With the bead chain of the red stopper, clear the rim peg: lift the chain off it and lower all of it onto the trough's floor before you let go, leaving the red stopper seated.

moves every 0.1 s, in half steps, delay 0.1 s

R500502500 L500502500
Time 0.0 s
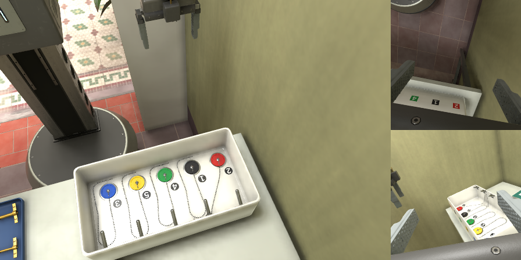C558 R407602326600507496496508400110e299641307 L485624392500600500595500530110e434527366

Le498488513
Le495472532
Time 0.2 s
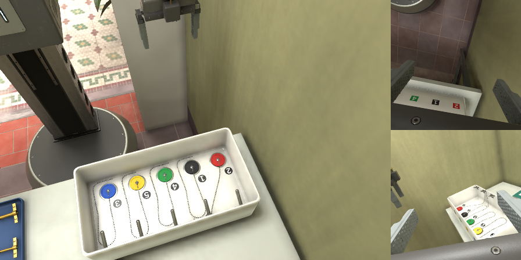C558 R407602326600507496496508400110e299641307 L485624392500600500595500530110e434527366

Le497458548
Le498456555
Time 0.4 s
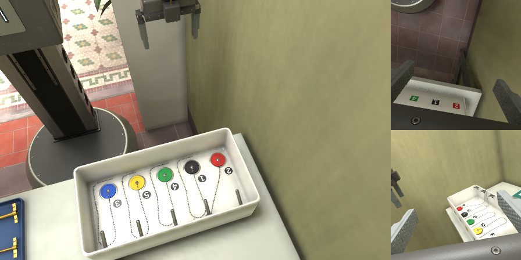C558 R407602326600507496496508400110e299641307 L485624392500600500595500530110e434525368

L501502499501504499460e497464548
L504502490501514496460e493484524
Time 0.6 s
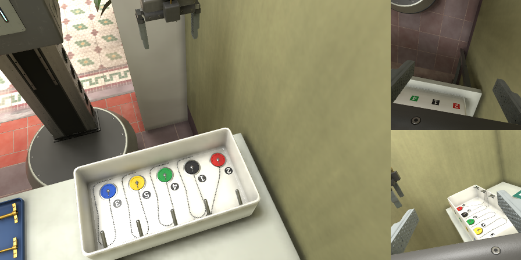C558 R407602326600507496496508400110e299641307 L485624392500600500595500530103e434520373

L506504477503528494460e486496505
L510504465503544492460e482502493
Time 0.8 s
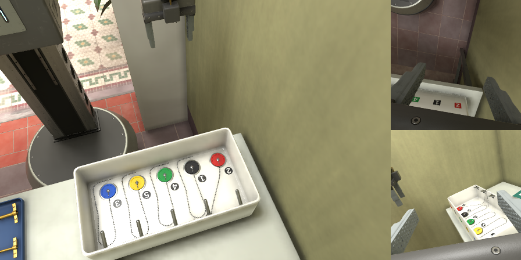C558 R407602326600507496496508400110e299641307 L486624391501600500597499524074e434518376

L513506456503556489460e479508487
L515506452503564489460e476514479
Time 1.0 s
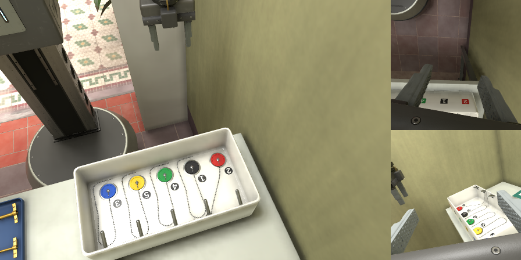C558 R407602326600507496496508400110e299641307 L487624387504600501600496508058e432518376

L516508448504568487466e473518476
L516508445504570487500e476518476
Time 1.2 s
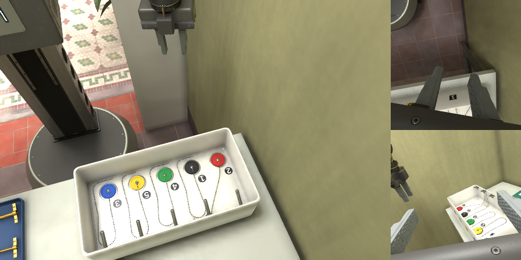C558 R406602326600507496496508400110e299641307 L488625383509600501599492486029e430520374

L518506444503570486500e479516479
L516506445503570486500e482514481
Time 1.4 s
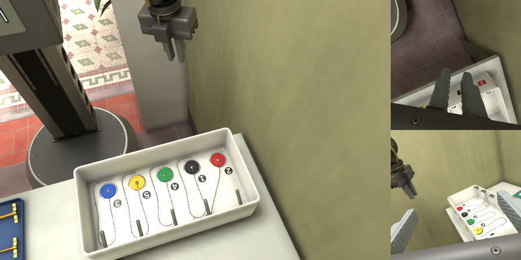C558 R407602326600507496496508400110e299641307 L490625377513599500592488463016e427522371

L516508445503572486500e485514481
L516508445503570486500e489514483
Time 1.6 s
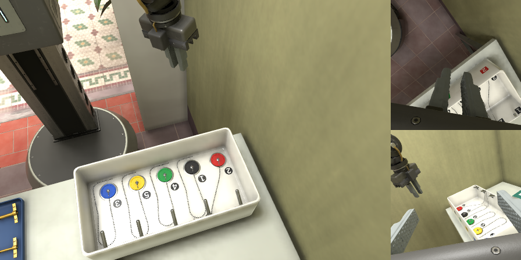C558 R407602326600507496496508400110e299641307 L492626371518598497580484442016e426523369

L515506444503570486500e492512486
L516506442504570484500e496510487
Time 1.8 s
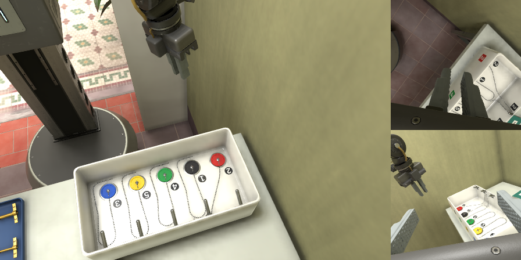C558 R407602326600507496496508400110e299641307 L493627366521598494562482424016e425525367

L515506444503570486500e500510489
L515506444503570486500e506510489
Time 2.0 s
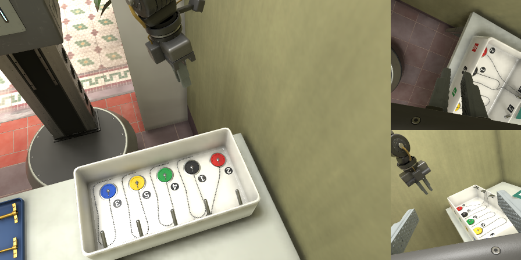C558 R407602326600507496496508400110e299641307 L495627360524597490542481411016e424526366

L512508444504570487500e509512489
L513508442504570487500e513510490
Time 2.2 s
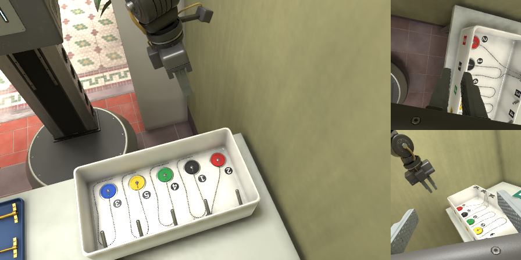C558 R406602326600507496496508400110e299641307 L496627355526596485519480404016e425527364

L513508442503570486500e517510492
L512506444503570486500e520508492
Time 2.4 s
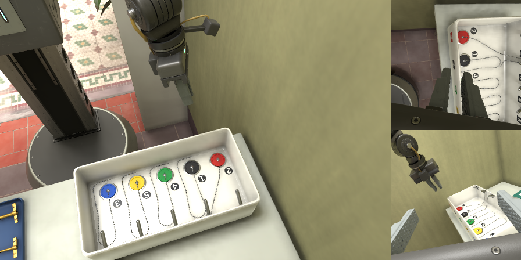C558 R407602326600507496496508400110e299641307 L497628349525595481494482402016e426529363

L512506444503572486500e520514486
L513506445503570486500e521520482
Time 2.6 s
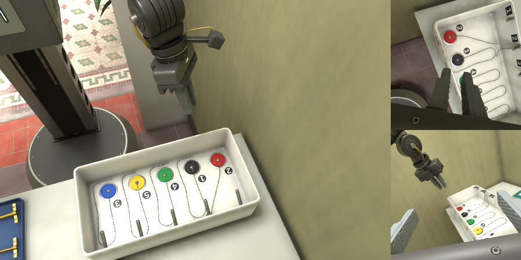C558 R407602326600507496496508400110e299641307 L498628343525594476470484406016e428530362

L512510444503570486500e524520485
L511512445504570487500e531516489
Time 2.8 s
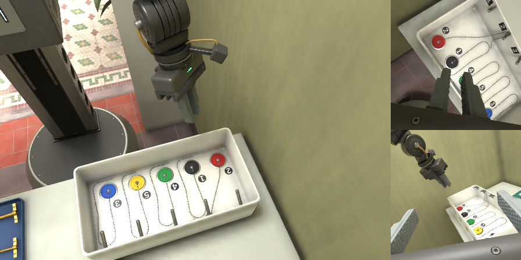C558 R407602326600507496496508400110e299641307 L500629338523593471447487416016e430532360

L509514449504570487500e535516491
L509516452503568486500e535518491
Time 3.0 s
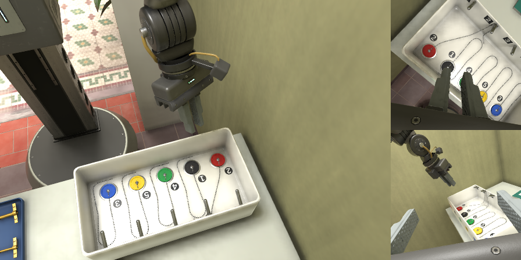C558 R406602326600507496496508400110e299641307 L501630332520593468428491431016e433534359

L511522448502564487500
L512530441500554489500
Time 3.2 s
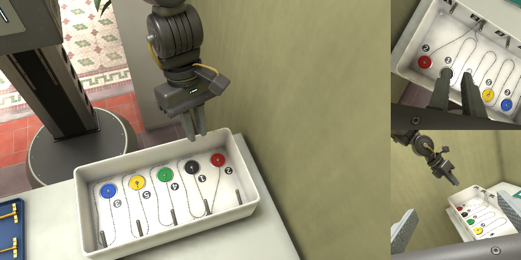C558 R407602326600507496496508400110e299641307 L501632327516592465414496449016e436535358

L515538438496538490500
L515546435493518493500
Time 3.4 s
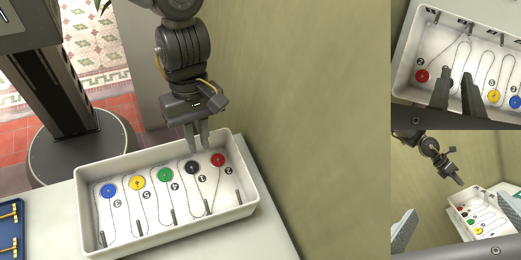C558 R407602326600507496496508400110e299641307 L503635321513592462406499465016e440539356

L513546442490506496500
L510538456
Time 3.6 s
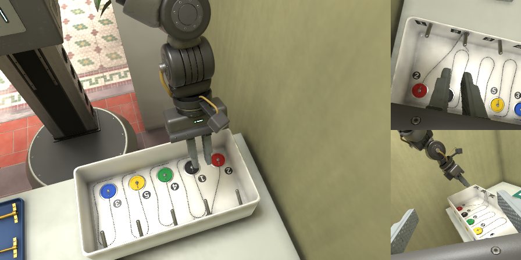C558 R407602326600507496496508400110e299641307 L504639315513591460405500470016e443543353

L506528475
L503514489497498500500
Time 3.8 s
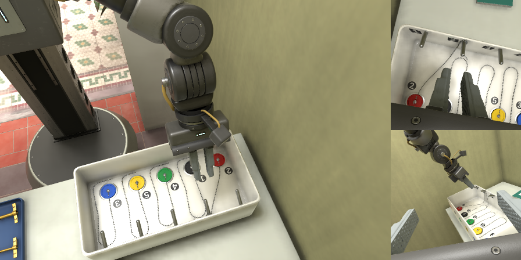C558 R407602326600507496496508400110e299641307 L505643311513590458404500470016e445547351

L501504499
hold
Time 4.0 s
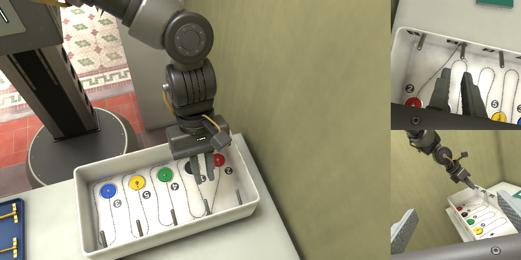C558 R407602326600507496496508400110e299641307 L505644310513589457405500470016e445549350

hold
L500502500
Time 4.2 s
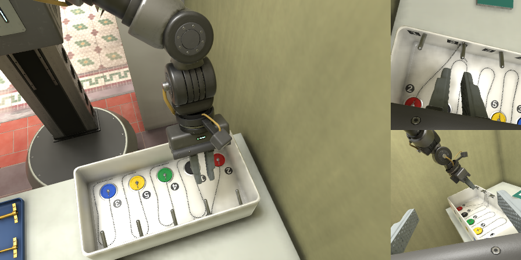C558 R407602326600507496496508400110e299641307 L505643310513589457405500470016e445548350

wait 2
L500504500
hold
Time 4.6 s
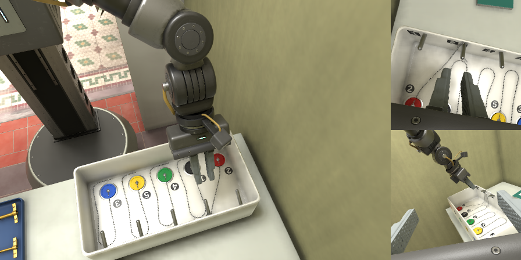C558 R407602326600507496496508400110e299641307 L505643310513589457405500470016e445548350

hold
hold
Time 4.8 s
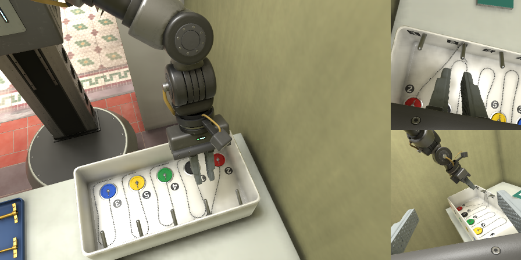C558 R407602326600507496496508400110e299641307 L505644310513589457405500470016e445549350

L501520496494500497500
L506540489490500496500e500538477
L509562480487500496500
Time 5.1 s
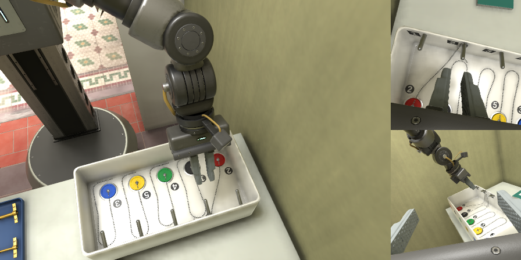C558 R406602326600507496496508400110e299641307 L506644310514589456405500470016e445549350

L512568472489500494500
L512570469e506570472
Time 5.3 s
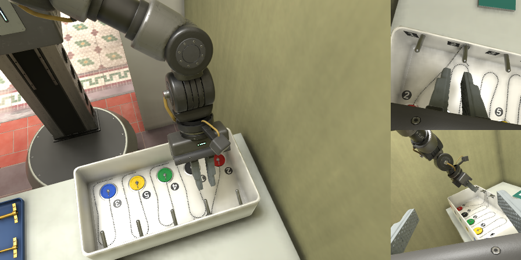C558 R406602326600507496496508400110e299641307 L506650308515587452405500470016e446555347

L512562469e502570473
L509552472
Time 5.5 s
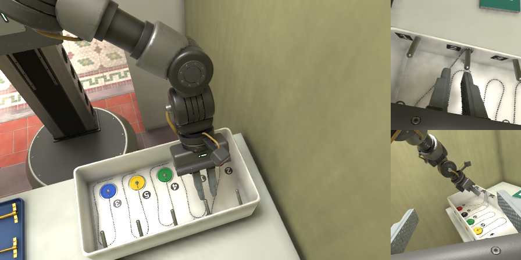C558 R407602326600507496496508400110e299641307 L508657305517585450405501470016e447561344

L507542476
L506534480
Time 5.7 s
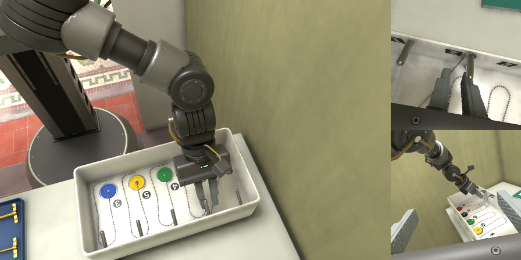C558 R407602326600507496496508400110e299641307 L508662302516585450405501470016e447568342

L504528484499500501500
L503518492
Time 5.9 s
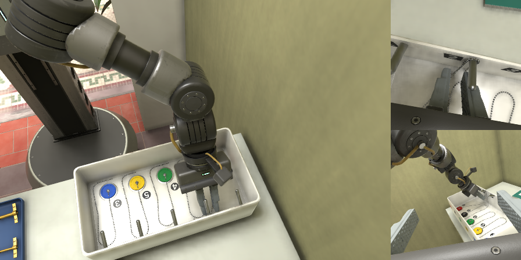C558 R407602326600507496496508400110e299641307 L509666300517585450405501470016e448571341

hold
hold
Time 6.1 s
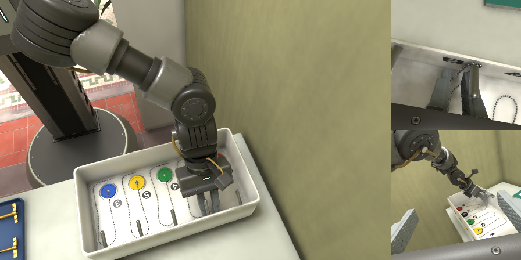C558 R407602326600507496496508400110e299641307 L509668299516585450405500470016e449573341

hold
hold
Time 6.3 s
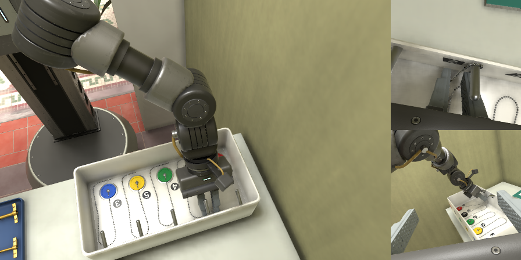C558 R407602326600507496496508400110e299641307 L510668299516585450405500470016e449573341

L500502500500500500484
hold
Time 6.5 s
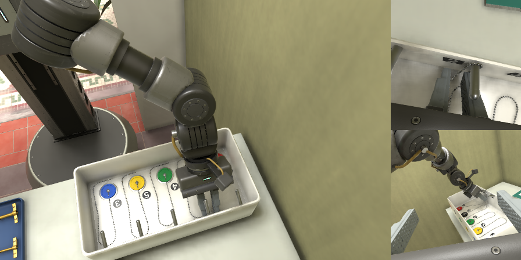C558 R407602326600507496496508400110e299641307 L509668299516585449405500470016e449573341

hold
hold
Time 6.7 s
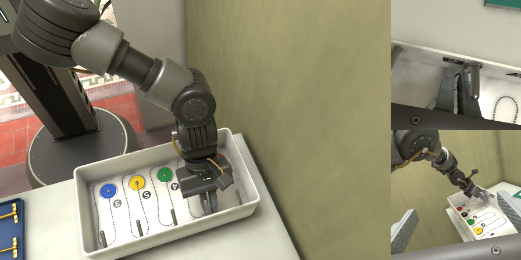C558 R407602326600507496496508400110e299641307 L510668299516585449405500470002e449573341

L499498501
L498488510
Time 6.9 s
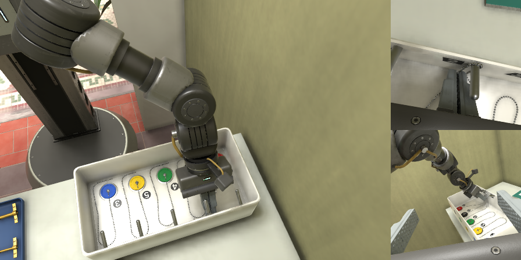C558 R407602326600507496496508400110e299641307 L509668299516585449405500470002e449573341

L498472518
L497462525
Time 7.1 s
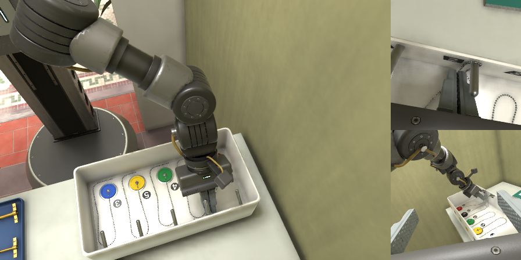C558 R407602326600507496496508400110e299641307 L509666300516585449405500470002e449572341

L495456530
L497454531503500500500
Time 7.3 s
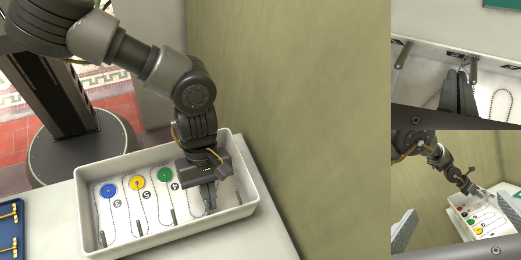C558 R407602326600507496496508400110e299641307 L509662303516585449405500470002e448569342

L498454530507500501500
L501452530511500503500
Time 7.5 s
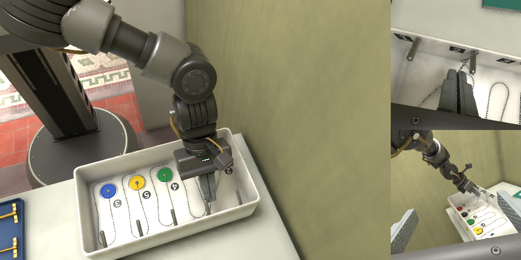C558 R407602326600507496496508400110e299641307 L509657306516585450405500470002e447565343

L501452530514500506500
L501458527514500506500
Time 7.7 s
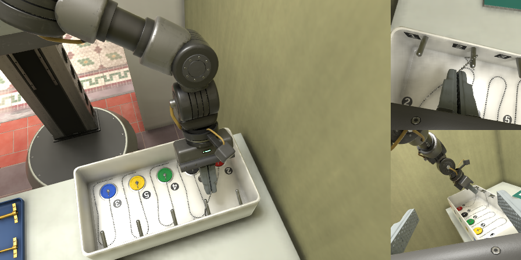C558 R407602326600507496496508400110e299641307 L509652308515587454405501470001e446561344

L500468520511500503500
L500484511507500501500
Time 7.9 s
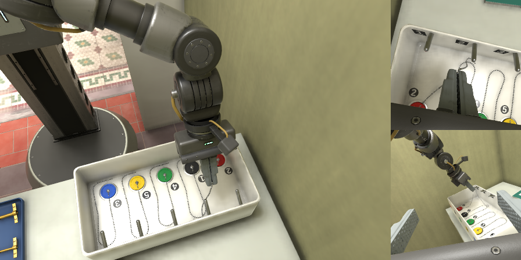C558 R407602326600507496496508400110e299641307 L509648311514590458405500470001e446558346

L500496503
hold
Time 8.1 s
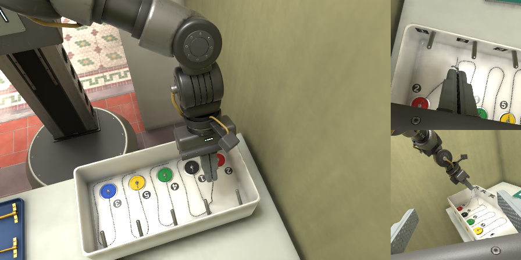C558 R406602326600507496496508400110e299641307 L509646312514591460405501470001e445556346

hold
hold
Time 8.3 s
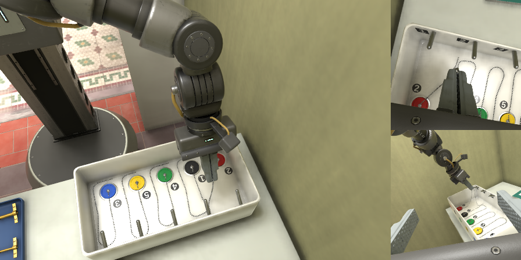C558 R407602326600507496496508400110e299641307 L509647312513591460405501470001e446556346

hold
hold
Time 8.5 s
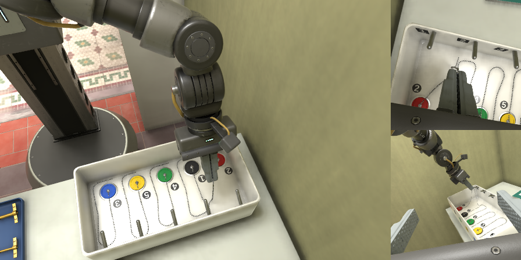C558 R407602326600507496496508400110e299641307 L509647312513591460405501470001e446556346

hold
hold
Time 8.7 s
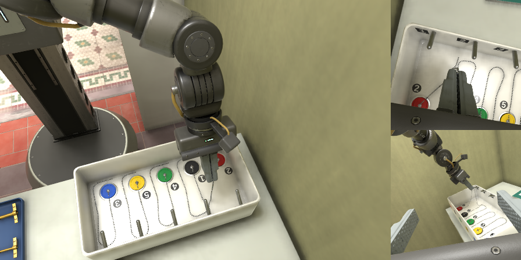C558 R407602326600507496496508400110e299641307 L509647312513591460405501470001e446556346

hold
hold
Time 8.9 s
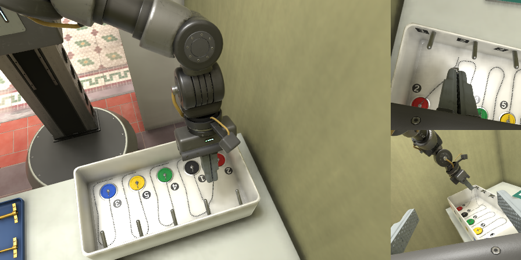C558 R407602326600507496496508400110e299641307 L509647312513591460405501470001e446556346

hold
hold
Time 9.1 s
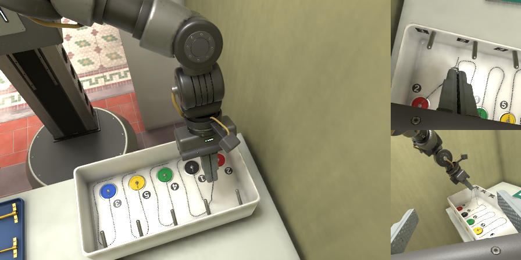C558 R407602326600507496496508400110e299641307 L509647312513591460405501470001e446556346

hold
hold
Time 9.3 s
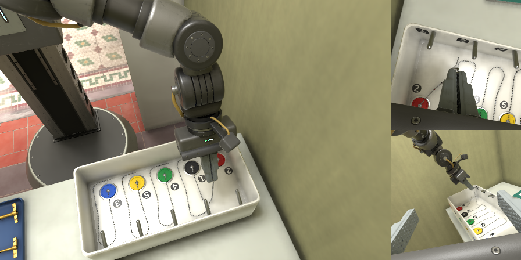C558 R407602326600507496496508400110e299641307 L509647312513591460405501470001e446556346

hold
hold
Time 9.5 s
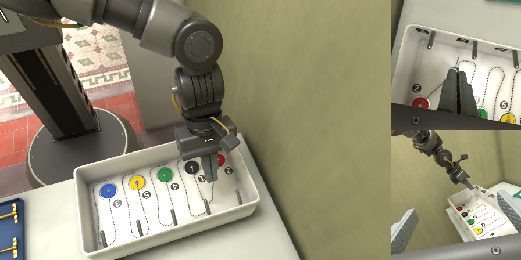C558 R407602326600507496496508400110e299641307 L509647312513591460405501470001e446556346

hold
hold
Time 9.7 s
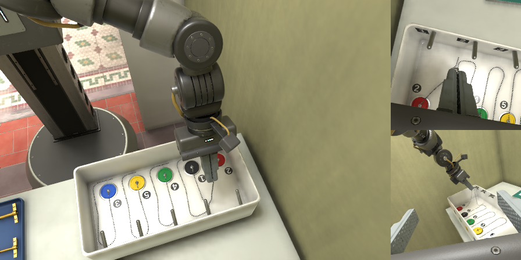C558 R407602326600507496496508400110e299641307 L509647312513591460405501470001e446556346

hold
hold
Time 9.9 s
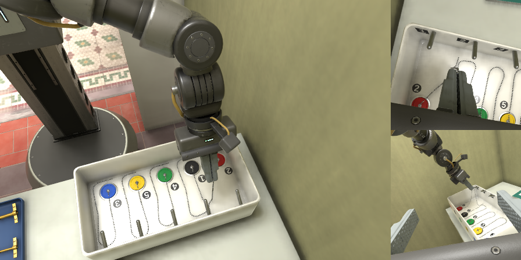C558 R407602326600507496496508400110e299641307 L509647312513591460405501470001e446556346

hold
hold
L503520500503500503500
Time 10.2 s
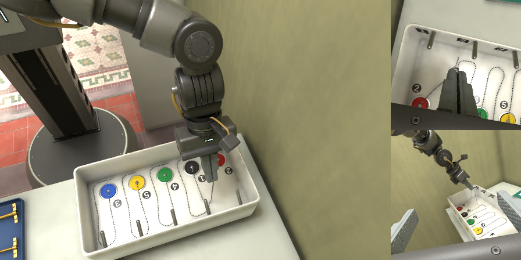C558 R407602326600507496496508400110e299641307 L509647312513591460405501470001e446556346

L508542500506500503500
L514568500510500504500e531538492
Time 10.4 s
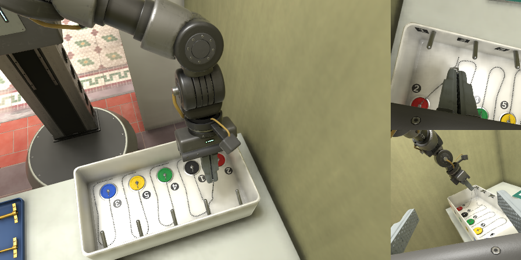C558 R406602326600507496496508400110e299641307 L509649312512591461405500470001e446557346

L517578500513502504500
L517578500514500506500
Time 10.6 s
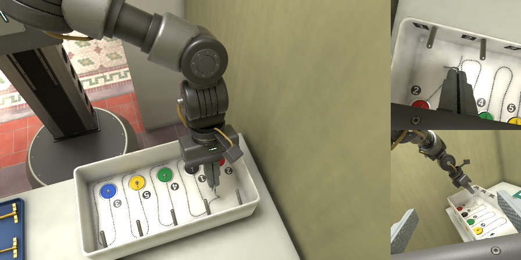C558 R406602326600507496496508400110e299641307 L511655312511593464405500470001e449561345

L516572499516500504500
L513560499517500506500
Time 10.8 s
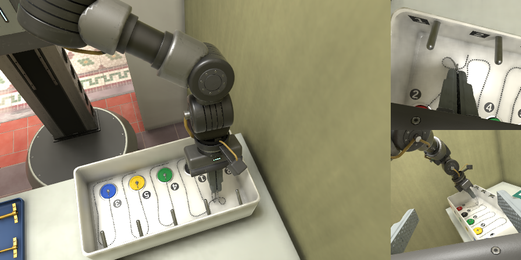C558 R407602326600507496496508400110e299641307 L513663312509595469405500470001e453566344

L510552499517500506500
L508538500516500504500
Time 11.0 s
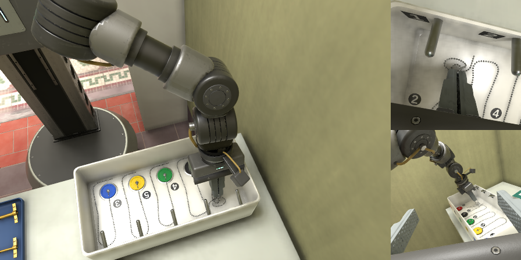C558 R406602326600507496496508400110e299641307 L514669312507596475405499470001e456571344

L506526500513500504500
L506518500511500503500
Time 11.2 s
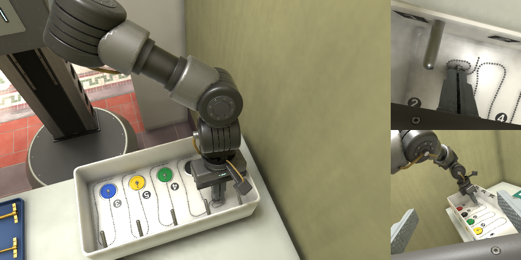C558 R407602326600507496496508400110e299641307 L515672311506598480405500470001e458575344

L504516501508500503500
hold
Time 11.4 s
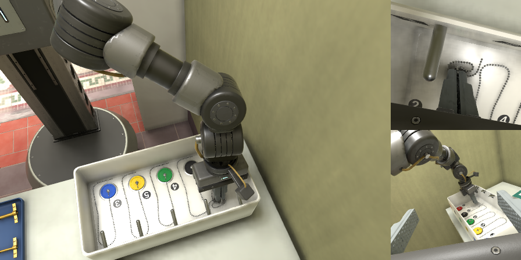C558 R407602326600507496496508400110e299641307 L515674311505599483405500470001e460577344

L501506501
hold
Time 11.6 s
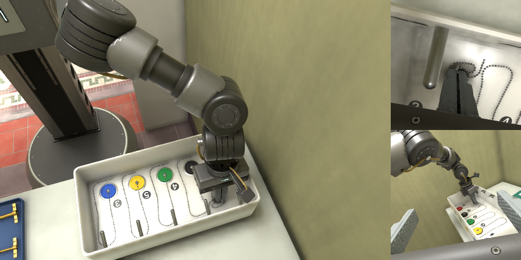C558 R407602326600507496496508400110e299641307 L515675312504599485405499470001e461578344

hold
L500502500501500499523
hold
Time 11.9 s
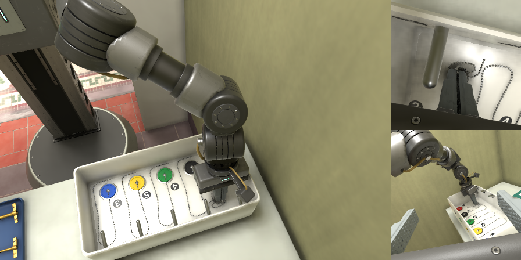C558 R406602326600507496496508400110e299641307 L515674312504599485405499470001e462578344

L500502500500500500500
hold
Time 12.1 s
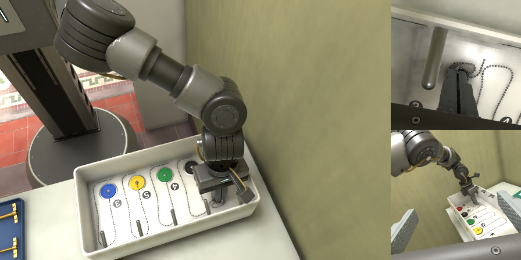C558 R407602326600507496496508400110e299641307 L515675312505599485405500470009e461578344

L500502500
hold
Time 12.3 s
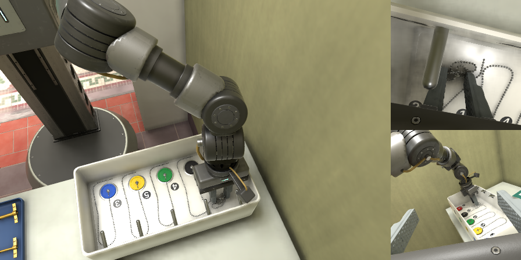C558 R407602326600507496496508400110e299641307 L515675312504599485405500470024e461578344

L497492500499500499500
L494474503496500499500
L491450506492500497500
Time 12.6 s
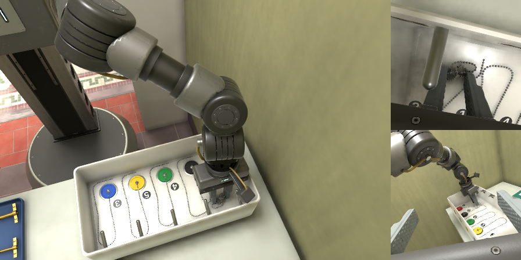C558 R407602326600507496496508400110e299641307 L515674312505599485405500470024e461578344

L490428510487500496500
L487412513486500494500
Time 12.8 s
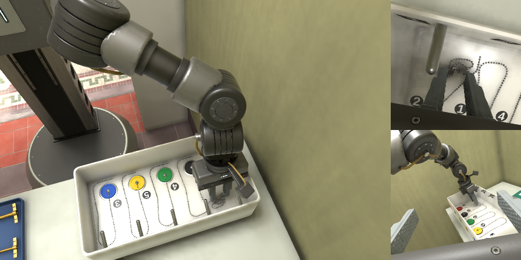C558 R407602326600507496496508400110e299641307 L515670312505598482405500470024e459574344

L483402520489500494500e459418515
L481396524492500497500
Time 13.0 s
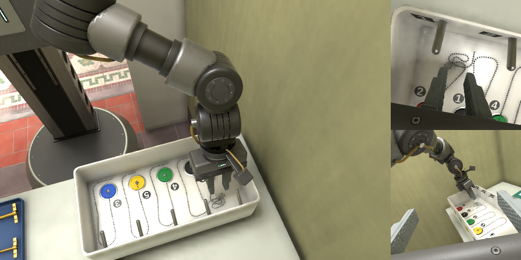C558 R407602326600507496496508400110e299641307 L514661313507597477405500470024e455567344

L480392528492500497500
L483396528492500497500
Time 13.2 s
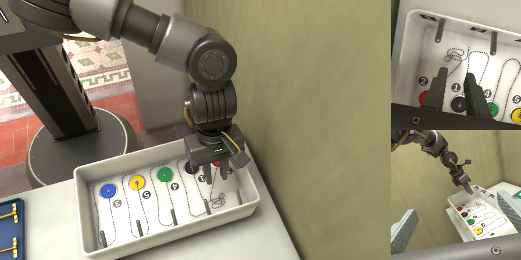C558 R407602326600507496496508400110e299641307 L512651315509596474405501470024e451559346

L483408525493500499500
L487428521494500500500
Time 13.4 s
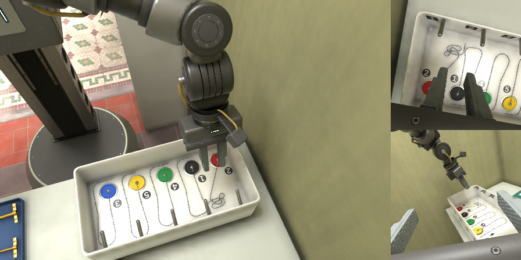C558 R407602326600507496496508400110e299641307 L510640318510595471405501470024e447552349

L491450514497500500500
L496472507497500500500
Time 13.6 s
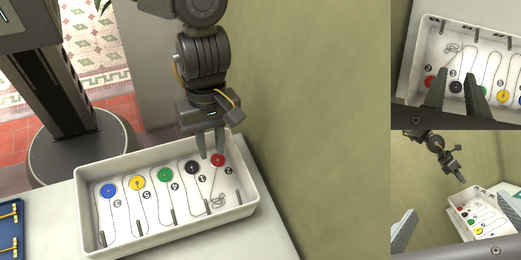C558 R406602326600507496496508400110e299641307 L508632320510594469405500470024e444546351

L499490504
hold
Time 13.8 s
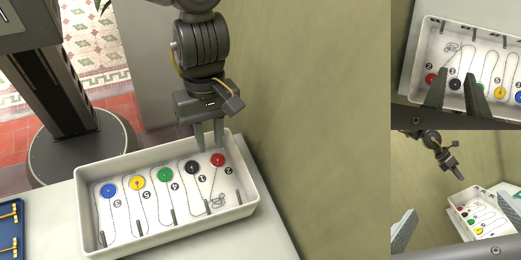C558 R407602326600507496496508400110e299641307 L508629321511594468405500470024e443544353

L500502500
hold
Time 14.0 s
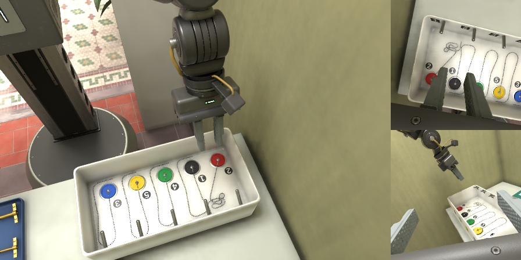C558 R407602326600507496496508400110e299641307 L508628322510594467405500470024e443544353

hold
hold
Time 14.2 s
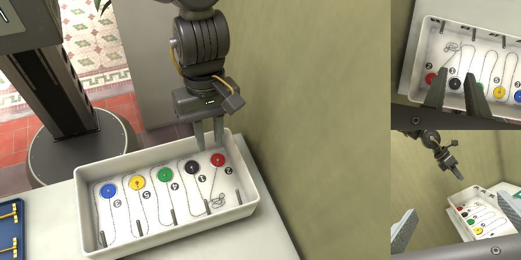C558 R407602326600507496496508400110e299641307 L508628322510594467405500470024e443544353

hold
hold
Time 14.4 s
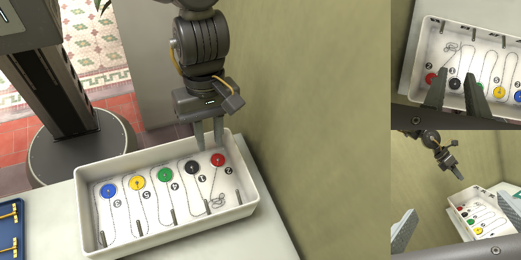C558 R407602326600507496496508400110e299641307 L508628321510594467405500470024e443544353

hold
hold
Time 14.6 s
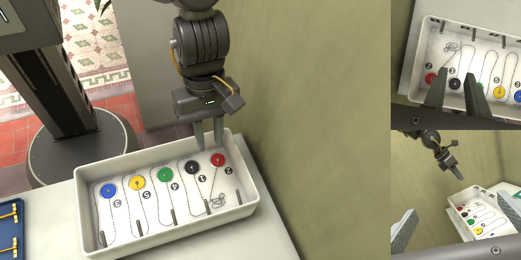C558 R407602326600507496496508400110e299641307 L508628321510594467405500470024e443544353

done
